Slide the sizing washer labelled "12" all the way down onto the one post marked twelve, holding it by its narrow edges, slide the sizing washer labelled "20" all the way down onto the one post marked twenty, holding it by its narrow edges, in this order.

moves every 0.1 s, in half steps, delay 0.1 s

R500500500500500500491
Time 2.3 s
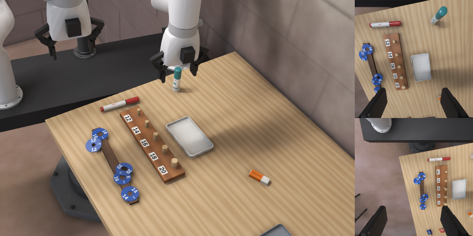C547 R449691476500600500592500539089e358647526 L520715487500600500592500539089e530646593

R502510498504508499500 L508492503
R507528495512524498483 L519478509
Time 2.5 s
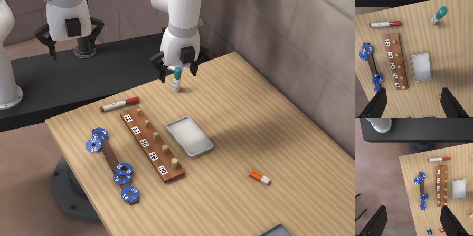C547 R450692476501600501593499537080e358647526 L520714487500600500592500539089e530646593

R510552489516534498500 L532464513
R514570486519536497490 L536460515
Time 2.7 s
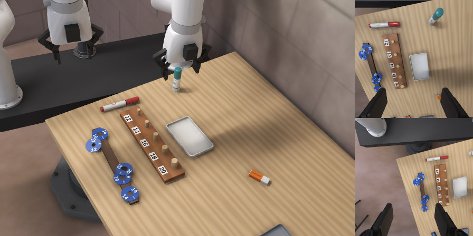C547 R451697475501600507597497526071e360647526 L523711488500600500592500539089e531646595

R516582484519536497500 L534464513
R515586482519536497493 L527472510
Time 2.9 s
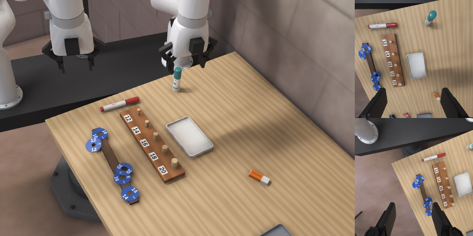C547 R452705473504599513599495513062e362647525 L527707490500600500592500539089e532646597

R516588484517536496500 L517484509
R517586482517536494500
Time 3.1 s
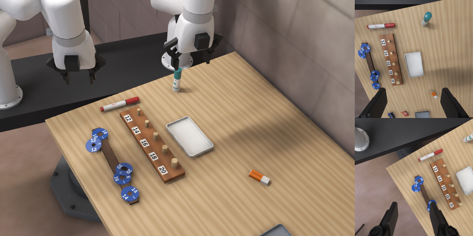C547 R454714472506598519600494500057e365646524 L529705491500600500592500539089e532646597

R517586482517536494500
R515588484517538494500
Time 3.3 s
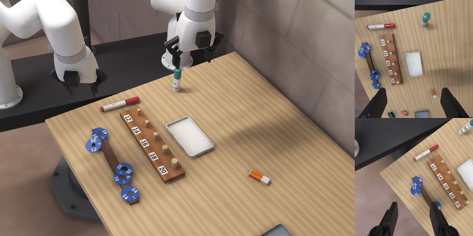C547 R455721470509597523599493490057e367646524 L529704491500600500592500539089e532646598

R514588486517538494500
R512590486519536497500
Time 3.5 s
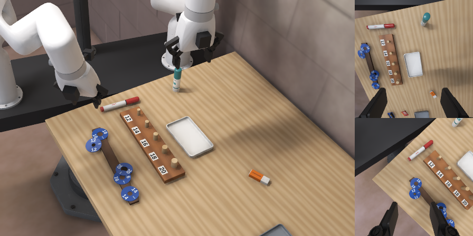C547 R457732468515595528596493472057e372646522 L529704491500600500592500539089e532646597

R514588488519536497500
R514586490517536494500
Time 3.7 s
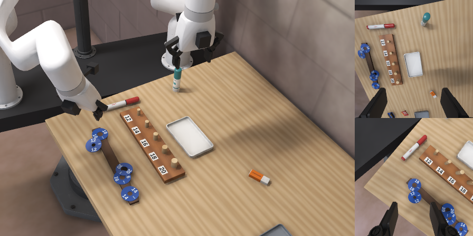C547 R459741467519593533592495460057e378646520 L529705491500600500592500539089e532646597

R510582489517538494500
R507574491517538494500
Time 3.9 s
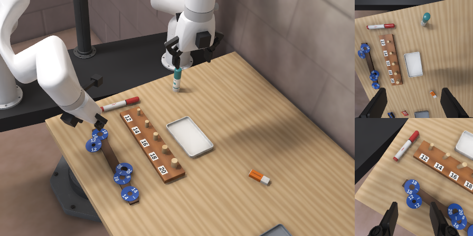C547 R460750466525590535585496448057e383647518 L529705491500600500592500539089e532646597

R507558495517536496500
R503546496517536496500
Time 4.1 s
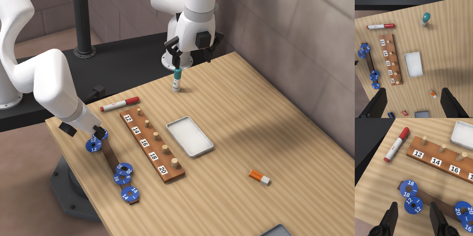C547 R461755466530588537580498440057e385647517 L529705491500600500592500539089e532646597

R502526498511528496500
R500514500
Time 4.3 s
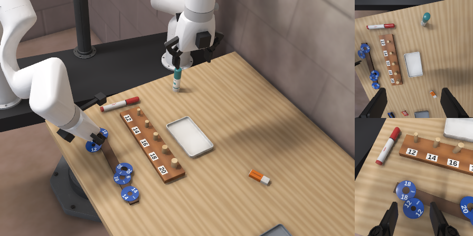C547 R461760465536585538570502429057e389648515 L529705491500600500592500539089e532646597

R502500500500504498500
hold
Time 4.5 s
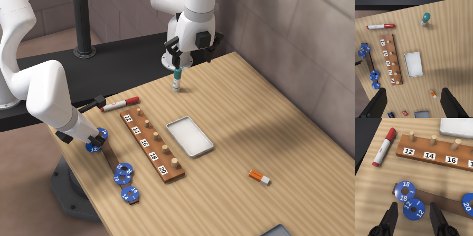C547 R461760465537585537569501428057e389648515 L529705491500600500592500539089e532646597

hold
R500510500
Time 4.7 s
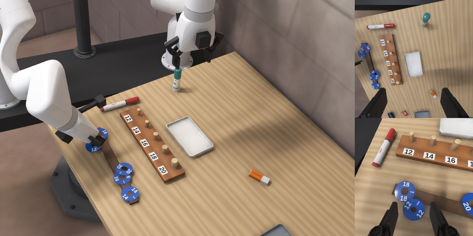C547 R461760465537585537569501428057e389648515 L529705491500600500592500539089e532646597

R502524502
R500532502
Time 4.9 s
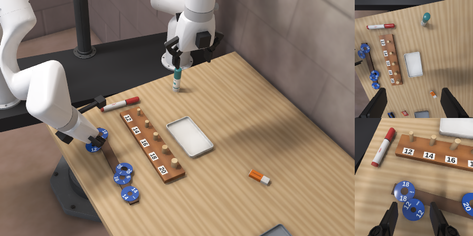C547 R461762465537585537569501428057e390649515 L529705491500600500592500539089e532646597

R500526502
R500516500
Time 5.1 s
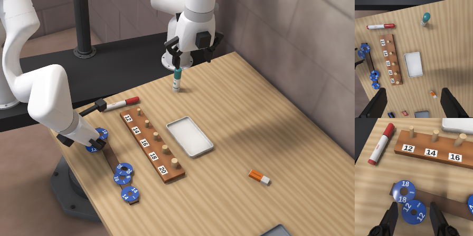C547 R461765465537585537569501428057e392649514 L529705491500600500592500539089e532646597

R502510502
R500506500
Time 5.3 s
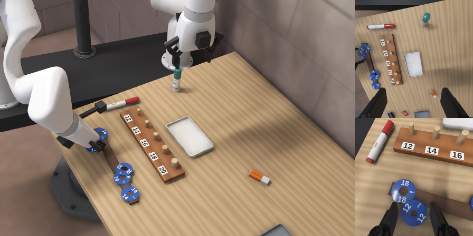C547 R461766466537585538569501428057e393650514 L529705491500600500592500539089e532646597

hold
hold
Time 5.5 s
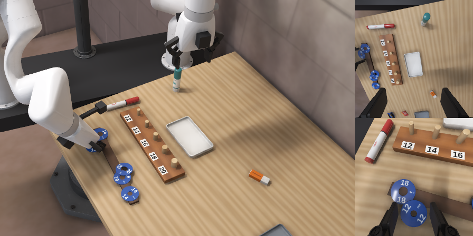C547 R461766466537585537569501428057e393650514 L529705491500600500592500539089e532646597

R500500498500500500487
hold
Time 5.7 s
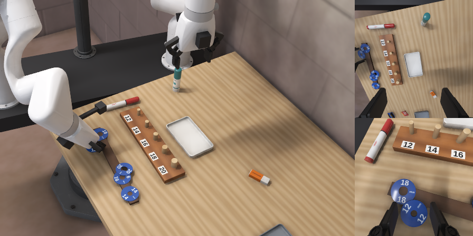C547 R461766466537585537569501428057e393650514 L529705491500600500592500539089e532646597

hold
hold
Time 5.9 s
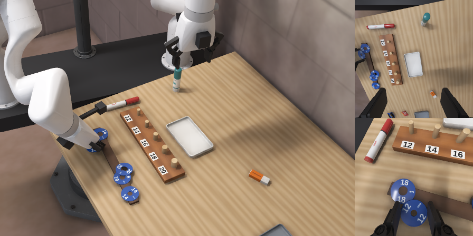C547 R461766465537585537569501428048e393650514 L529705491500600500592500539089e532646597

hold
R500500502500500500493
R500500502500500500504
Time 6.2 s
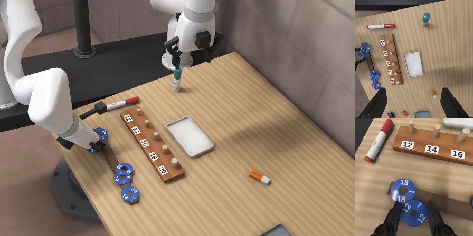C547 R461766465537585537569501428048e393650514 L529705491500600500592500539089e532646597

hold
hold
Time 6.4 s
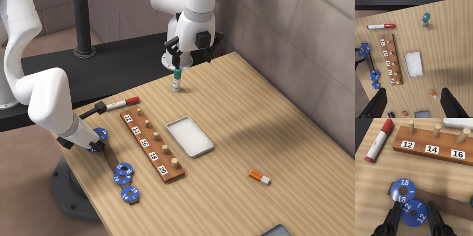C547 R461766466537585537569501428048e393650514 L529705491500600500592500539089e532646597

hold
hold
R500488500
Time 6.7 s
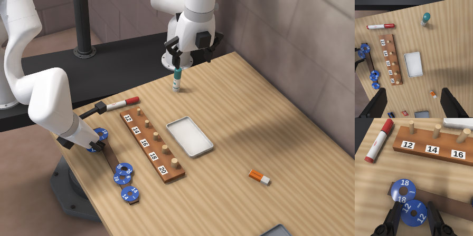C547 R461766466537585537569501428048e393650514 L529705491500600500592500539089e532646597

R502474500
R511456508497502504500
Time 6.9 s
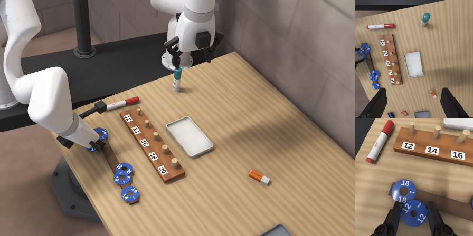C547 R461764466537585537569501428048e391649514 L529705491500600500592500539089e532646597

R521448521495506507500
R541448540493508509500
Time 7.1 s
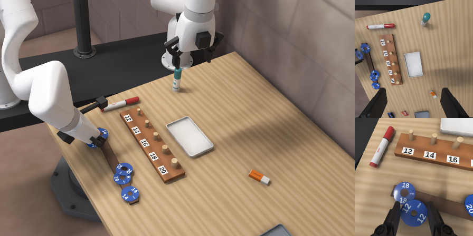C547 R463758468536586535568502426048e387648517 L529705491500600500592500539089e532646597

R553458554493508509500
R565470564493506509500
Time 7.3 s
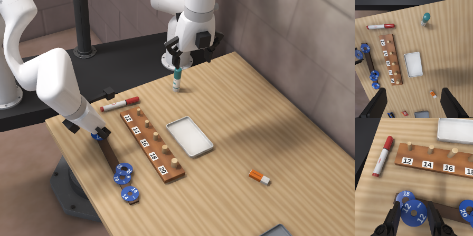C547 R468754473534588532565502424048e383647519 L529705491500600500592500539089e532646597

R567480567491508507500
R569490569491508507500
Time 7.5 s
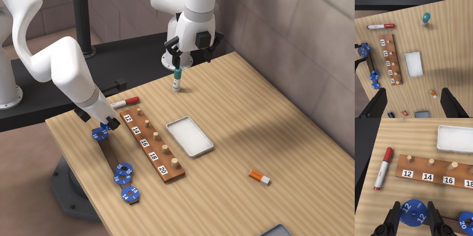C547 R473752478533590530564502423048e383647520 L529705491500600500592500539089e532646597

R566496570493508507500
R565504566493508507500
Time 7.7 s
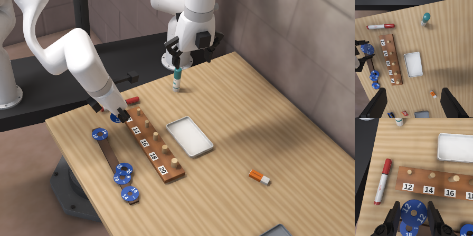C547 R481751485531591526561501421048e383647521 L529705491500600500592500539089e532646597

R560510561493508507500
R551518552493506507500
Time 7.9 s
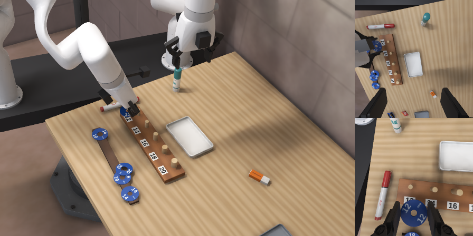C547 R489752493529593522559501419048e388647522 L529705491500600500592500539089e532646597

R537522538493506507500
R519524521493506507500
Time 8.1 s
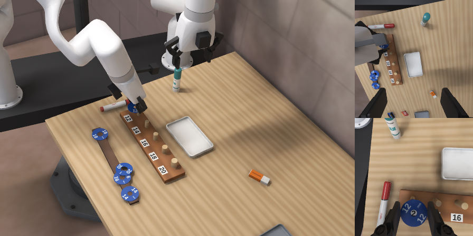C547 R492754497527594520557501418048e390648523 L529705491500600500592500539089e532646597

R511516510493506505500
R504510501
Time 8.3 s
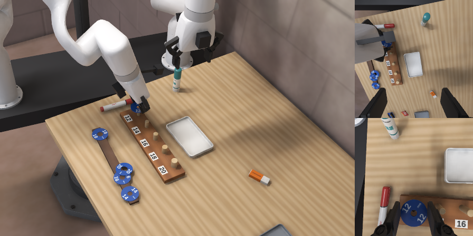C547 R494756499525596516555500416048e393648523 L529705491500600500592500539089e532646597

R500504500
hold
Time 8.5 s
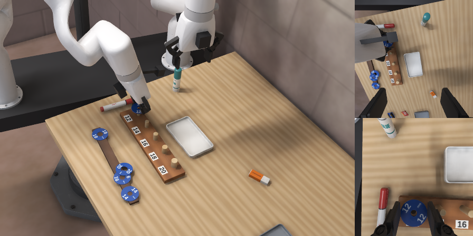C547 R494757499525596516554500416048e394649523 L529705491500600500592500539089e532646597

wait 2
R498502500
R498504502
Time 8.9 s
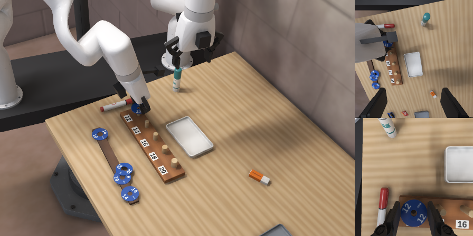C547 R494757499525596516554500416048e394649523 L529705491500600500592500539089e532646597

R498506502
hold
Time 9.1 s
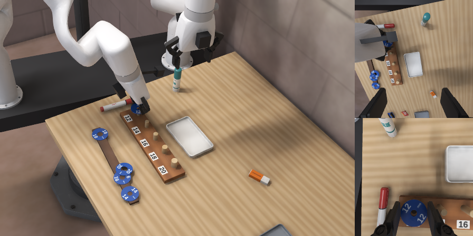C547 R494757499525596516554500416048e394649523 L529705491500600500592500539089e532646597

R500506500
R500506500
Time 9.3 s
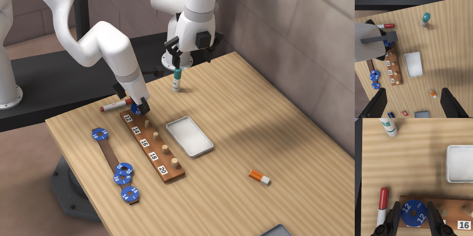C547 R494758499525596516554500416048e394649523 L529705491500600500592500539089e532646597

R500508500
R500510500
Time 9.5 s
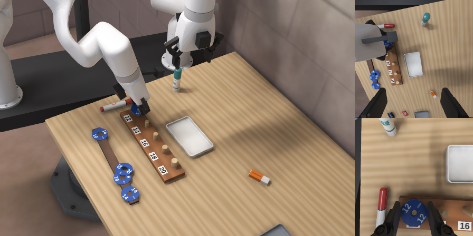C547 R494758499525596516554499416048e394649523 L529705491500600500592500539089e532646597

R500514500
R500512500
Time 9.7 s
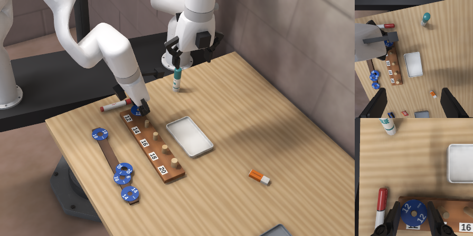C547 R494760499524596516555500416048e395649523 L529705491500600500592500539089e532646597

R500510500
R500512500e511504508
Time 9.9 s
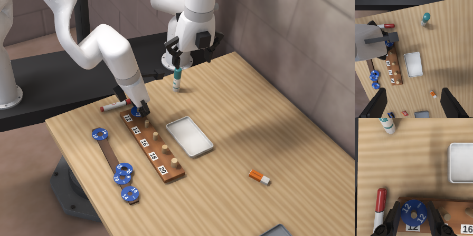C547 R494761499524596516554500416048e396649523 L529705491500600500592500539089e532646597

R500512500
R500512500
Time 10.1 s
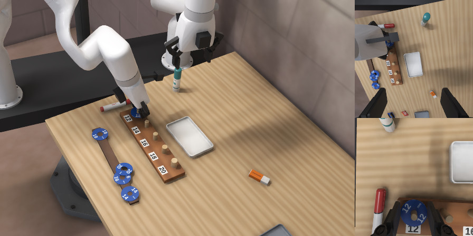C547 R494762499525596516555500416048e397650524 L529705491500600500592500539089e532646597

R500512500
R500510500
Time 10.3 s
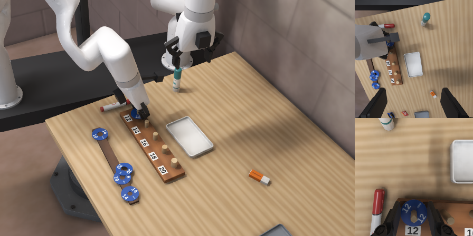C547 R494763499525596516554500416048e398650524 L529705491500600500592500539089e532646597

hold
hold
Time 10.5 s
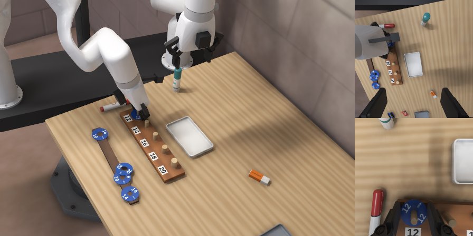C547 R494764499525596516554500416048e398650524 L529705491500600500592500539089e532646597

hold
R500500500500500500510
R500500500500500500509
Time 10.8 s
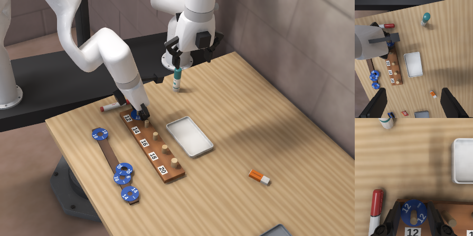C547 R494764499525596516554500416048e398650524 L529705491500600500592500539089e532646597

hold
hold
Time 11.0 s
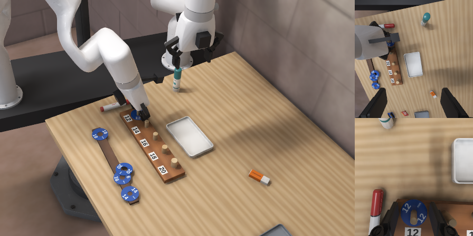C547 R494764499525596516554500416057e398650524 L529705491500600500592500539089e532646597

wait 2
R500482498500502500500
R499462492500506500500
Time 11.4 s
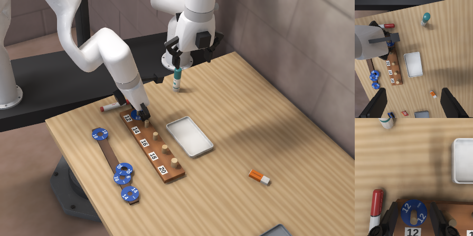C547 R494764499524596516554500416057e398650524 L529705491500600500592500539089e532646597

R499444465498514500500
R493444438496520499500
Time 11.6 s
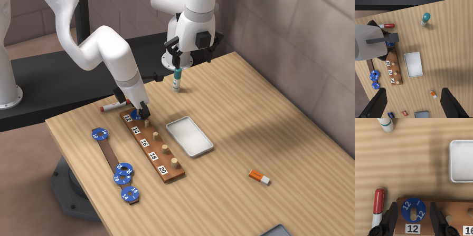C547 R494759498525596515552500415057e394649524 L529705491500600500592500539089e532646597

R489456407496522499500
R488474393498522500500
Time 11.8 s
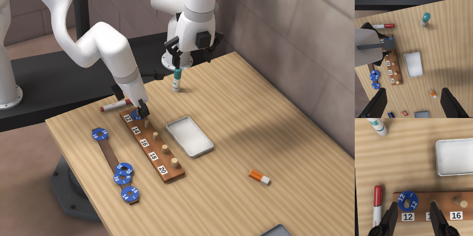C547 R493753490527596511545498411057e392648523 L529705491500600500592500539089e532646597

R487492383498524500500
R487500385496524499500
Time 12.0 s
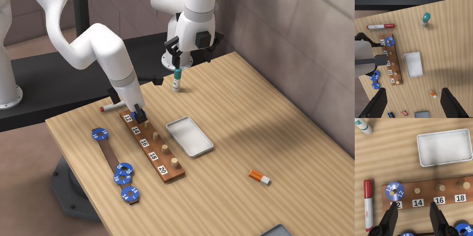C547 R492751478527596508538497407057e393649521 L529705491500600500592500539089e532646597

R487508385496524499500
R487516385496522499500
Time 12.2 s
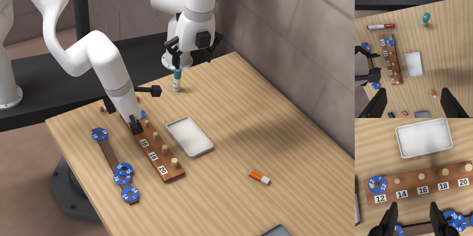C547 R490752467528596505530496405057e397650519 L529705491500600500592500539089e532646597

R489520397496522499500
R492526416496522499500
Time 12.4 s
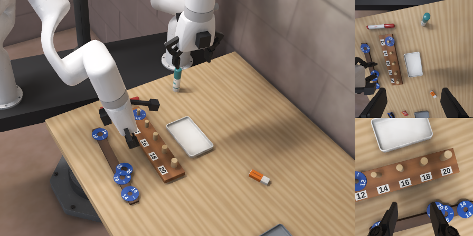C547 R489753454528596501522495403057e401652516 L529705491500600500592500539089e532646597

R495528441496524499500
R494528461496522497500
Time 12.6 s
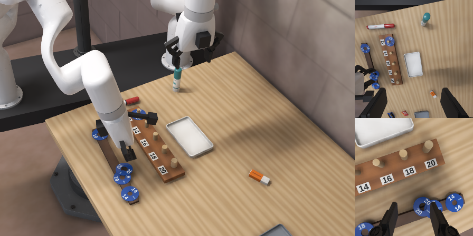C547 R488756446528596498514494401057e404654515 L529705491500600500592500539089e532646597

R498516484496514497500
hold
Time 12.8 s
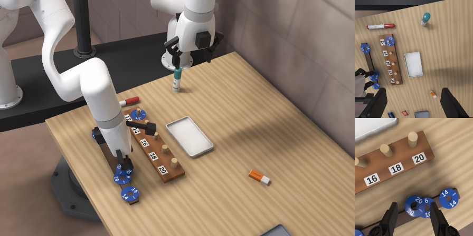C547 R487759443529596495506493400057e406654514 L529705491500600500592500539089e532646597

hold
hold
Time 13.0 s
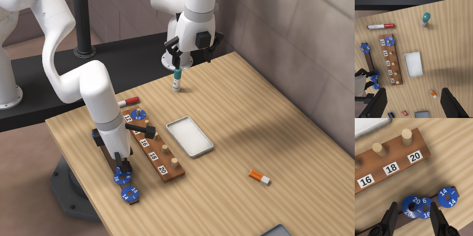C547 R487759443529596494505492400057e406654514 L529705491500600500592500539089e532646597

R500516500
R502528502e520510501
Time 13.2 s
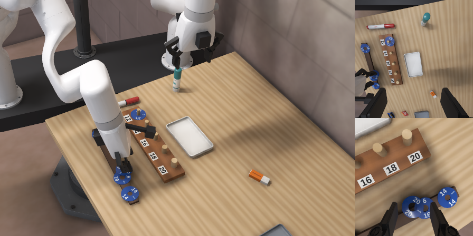C547 R487759443529595494505492400057e406655514 L529705491500600500592500539089e532646597

R499532504
R502518502
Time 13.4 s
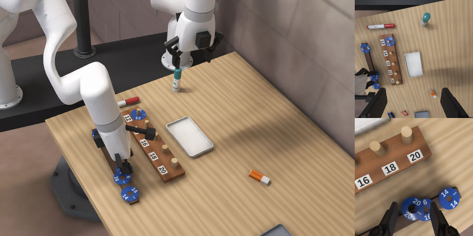C547 R487763443529596494505492400057e408656514 L529705491500600500592500539089e532646597

R500512498
R500512502
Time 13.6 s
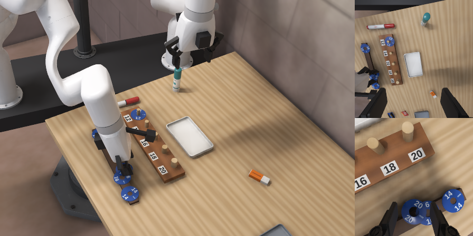C547 R487764443529596494505492400057e409656514 L529705491500600500592500539089e532646597

R502504500
hold
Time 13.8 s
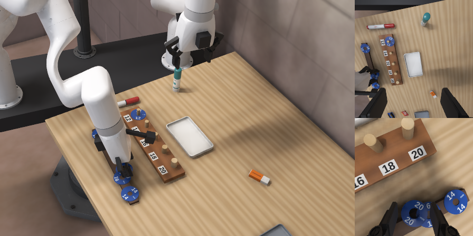C547 R488765444529596494505492400057e409656514 L529705491500600500592500539089e532646597

hold
R500500500500500500487
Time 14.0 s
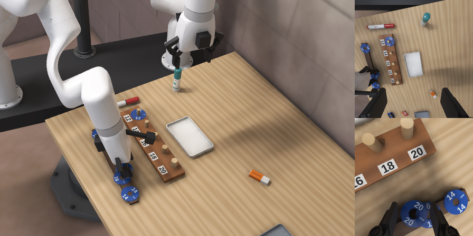C547 R488765443529596494505492400057e409656514 L529705491500600500592500539089e532646597

R500500500
hold
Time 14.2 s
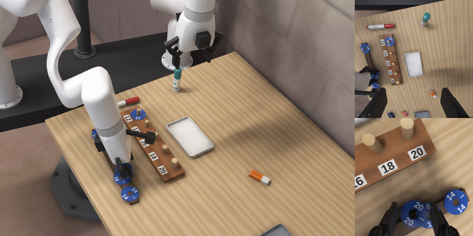C547 R488765443529596494505492400051e409656514 L529705491500600500592500539089e532646597

R500500500500500500493
hold
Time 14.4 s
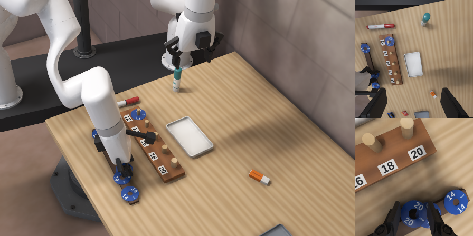C547 R488765443529596494505492400048e409656514 L529705491500600500592500539089e532646597

hold
R500488500
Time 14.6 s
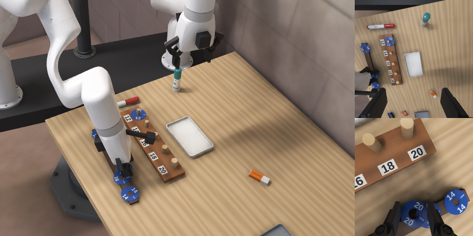C547 R488765443529596494505492400048e409656514 L529705491500600500592500539089e532646597

R502474500
R512454502502500500500
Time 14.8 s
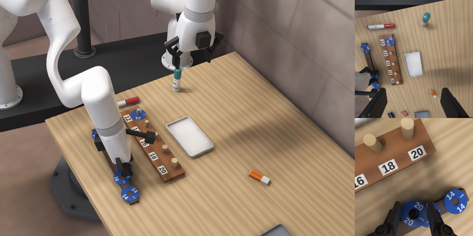C547 R488763443529595494505492400048e408656514 L529705491500600500592500539089e532646597

R526446504
R554444506504500501500
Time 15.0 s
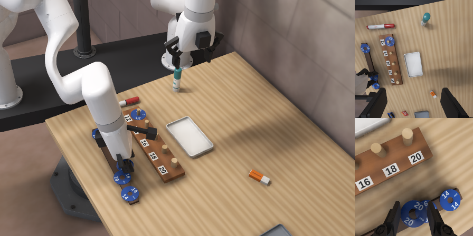C547 R490758444529596495505493400048e407655515 L529705491500600500592500539089e532646597

R575454509504500501500
R589476513506498501500
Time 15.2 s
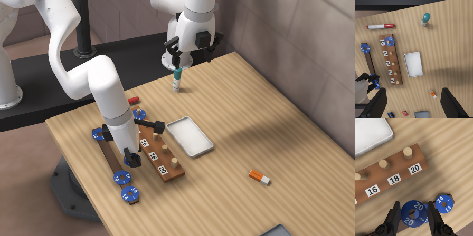C547 R497753444529596496505494400048e409656515 L529705491500600500592500539089e532646597

R595486514
R592498510504500499500
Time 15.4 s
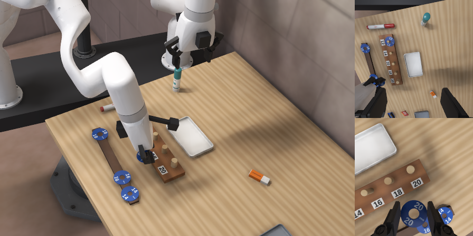C547 R507751446528596498506496400048e415660514 L529705491500600500592500539089e532646597

R585508513504500499500 L500500500
R570520508504500499500e548544491
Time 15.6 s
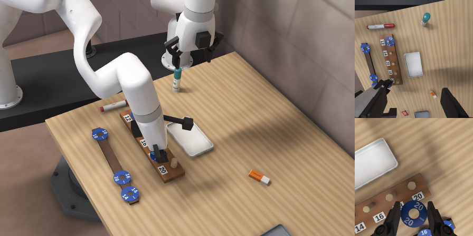C547 R516751447528596499505498400048e420664512 L529705491500600500592500539089e532646597

R551526508
R528524502502500498500
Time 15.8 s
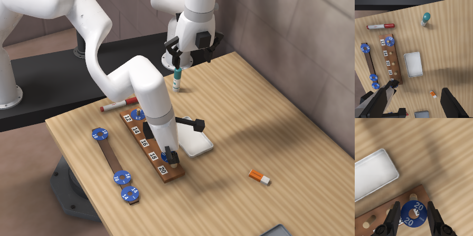C547 R522754448528596500506499400048e425669511 L529705491500600500592500539089e532646597

R514516500
R502510498502500498500
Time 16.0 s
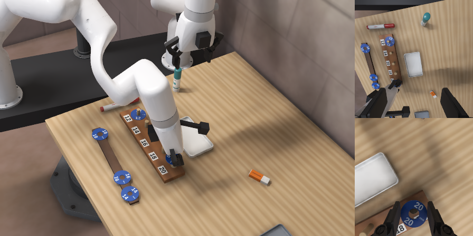C547 R524756448529596501506499400048e426670511 L529705491500600500592500539089e532646597

R500504500
hold
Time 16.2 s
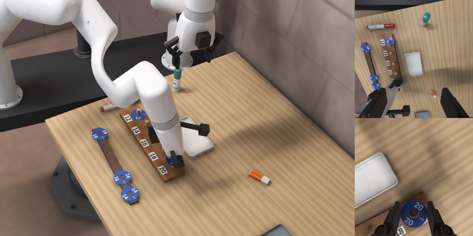C547 R524757447529596502506500400048e426670510 L529705491500600500592500539089e532646597

hold
hold
hold
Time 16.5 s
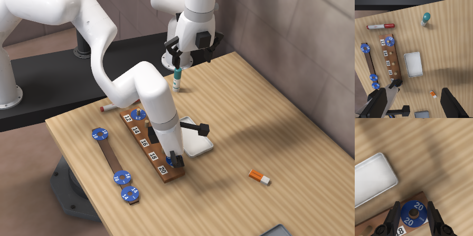C547 R524757448529596502506500400048e426670510 L529705491500600500592500539089e532646597

R500502502
R500504502
R500506502
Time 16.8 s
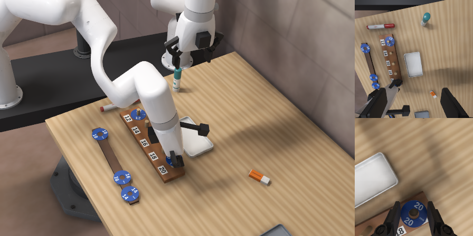C547 R524757448529596502506500400048e426670510 L529705491500600500592500539089e532646597

R500506500
R500506500
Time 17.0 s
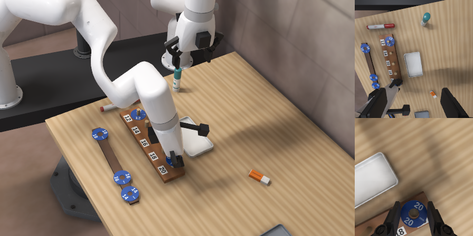C547 R524758448529596502506500400048e426670510 L529705491500600500592500539089e532646597

R500508498
R500510500
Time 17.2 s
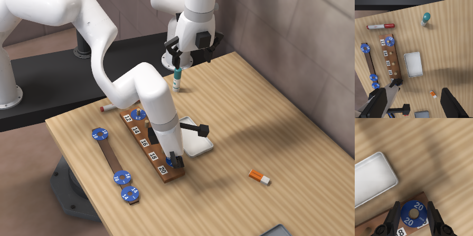C547 R524758448529596502506500400048e426670510 L529705491500600500592500539089e532646597

R500514500
R500512500
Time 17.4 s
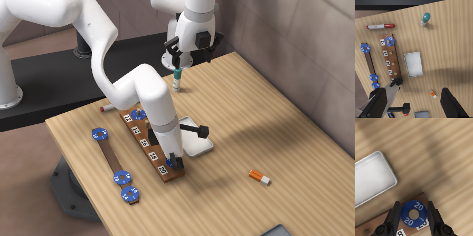C547 R524760448529596502506500400048e427671510 L529705491500600500592500539089e532646597

R500512500
R500512500
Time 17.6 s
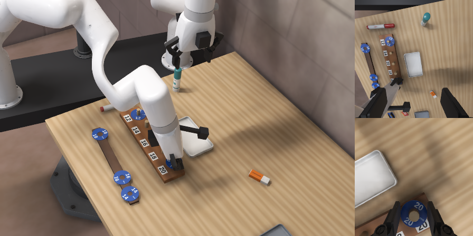C547 R524761448529596502506500400048e427671510 L529705491500600500592500539089e532646597

R500512500
R498512500
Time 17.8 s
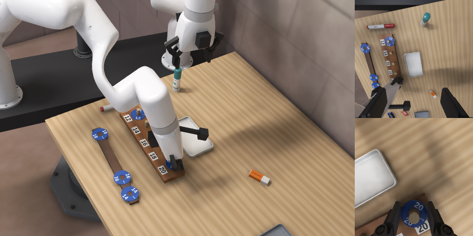C547 R524762448529596502506500400048e427672510 L529705491500600500592500539089e532646597

R500510500
R500510500
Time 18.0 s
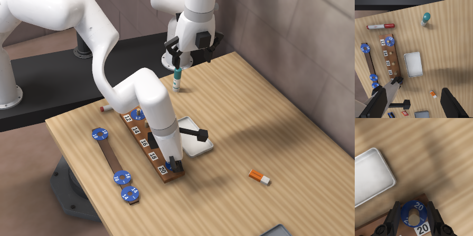C547 R524763448529596502506500400048e427672510 L529705491500600500592500539089e532646597

hold
hold
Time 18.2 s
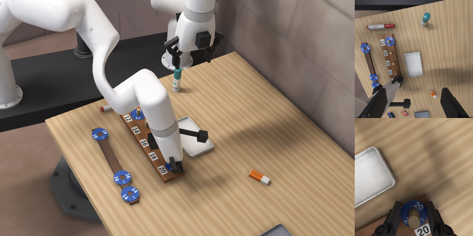C547 R524764448529596502506500400048e428672510 L529705491500600500592500539089e532646597

hold
R500500500500500500510
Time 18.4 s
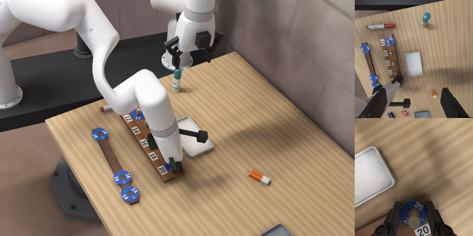C547 R524764448529596502506500400048e428672510 L529705491500600500592500539089e532646597

R500500500500500500509
hold
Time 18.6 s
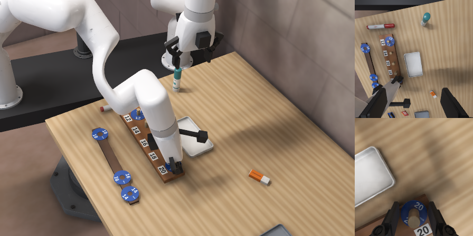C547 R524764448529596502506500400057e428672510 L529705491500600500592500539089e532646597

hold
R502498500
R502484500
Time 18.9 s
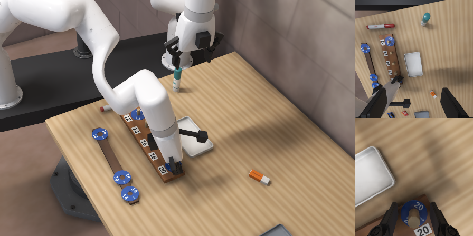C547 R524764448529596502506500400057e428672510 L529705491500600500592500539089e532646597

R500466500
R500442498
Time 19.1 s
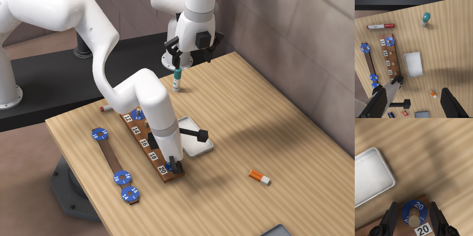C547 R524761448529596502506500400057e427671510 L529705491500600500592500539089e532646597

R500426500500500500518
R500408500
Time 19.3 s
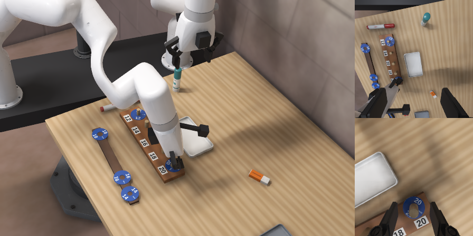C547 R524754448530596502505500400057e425669510 L529705491500600500592500539089e532646597

R500398500500500500532
R500404500e487484508
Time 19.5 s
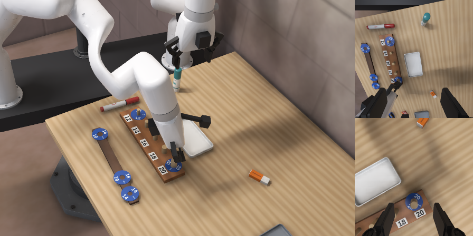C547 R524746448530595502505500400076e424668511 L529705491500600500592500539089e532646597

R500422500
R500448502
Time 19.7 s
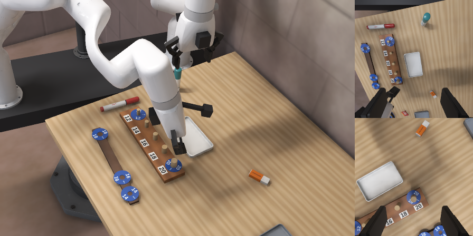C547 R524735448530595501505500400089e421665512 L529705491500600500592500539089e532646597

R500468498500500502500
R500486500
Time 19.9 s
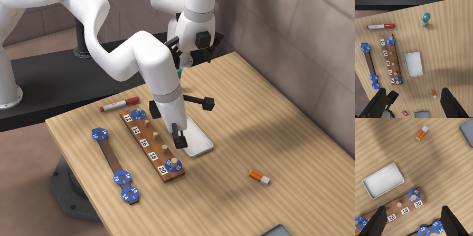C547 R524731448530596501505500400089e421665512 L529705491500600500592500539089e532646597

hold
hold
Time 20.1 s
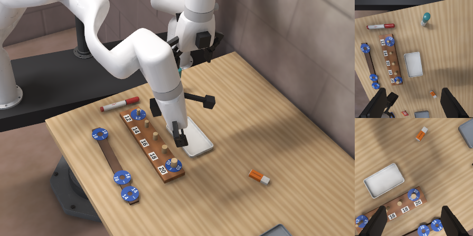C547 R524730448529596501505500400089e421665512 L529705491500600500592500539089e532646597

R500500500
hold
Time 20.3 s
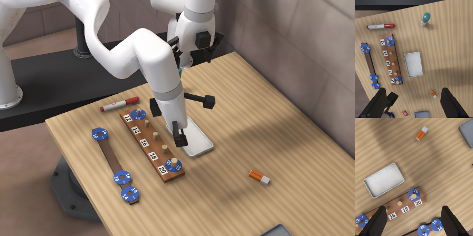C547 R524730448529596501505500400089e421665512 L529705491500600500592500539089e532646597

hold
hold
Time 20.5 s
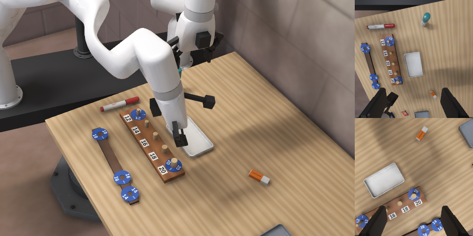C547 R524730448529596501505500400089e421665512 L529705491500600500592500539089e532646597

hold
hold
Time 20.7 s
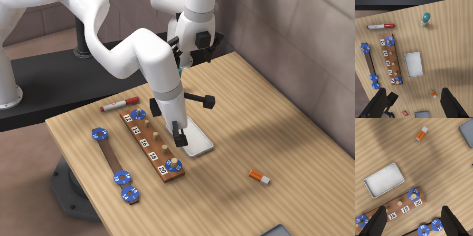C547 R524730448529596501505500400089e421665512 L529705491500600500592500539089e532646597

hold
hold
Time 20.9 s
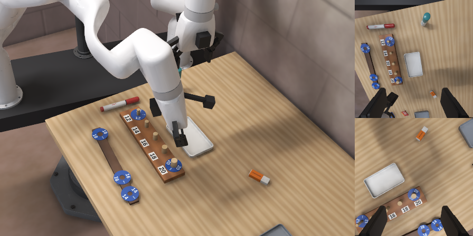C547 R524730448529596501505500400089e421665512 L529705491500600500592500539089e532646597

done
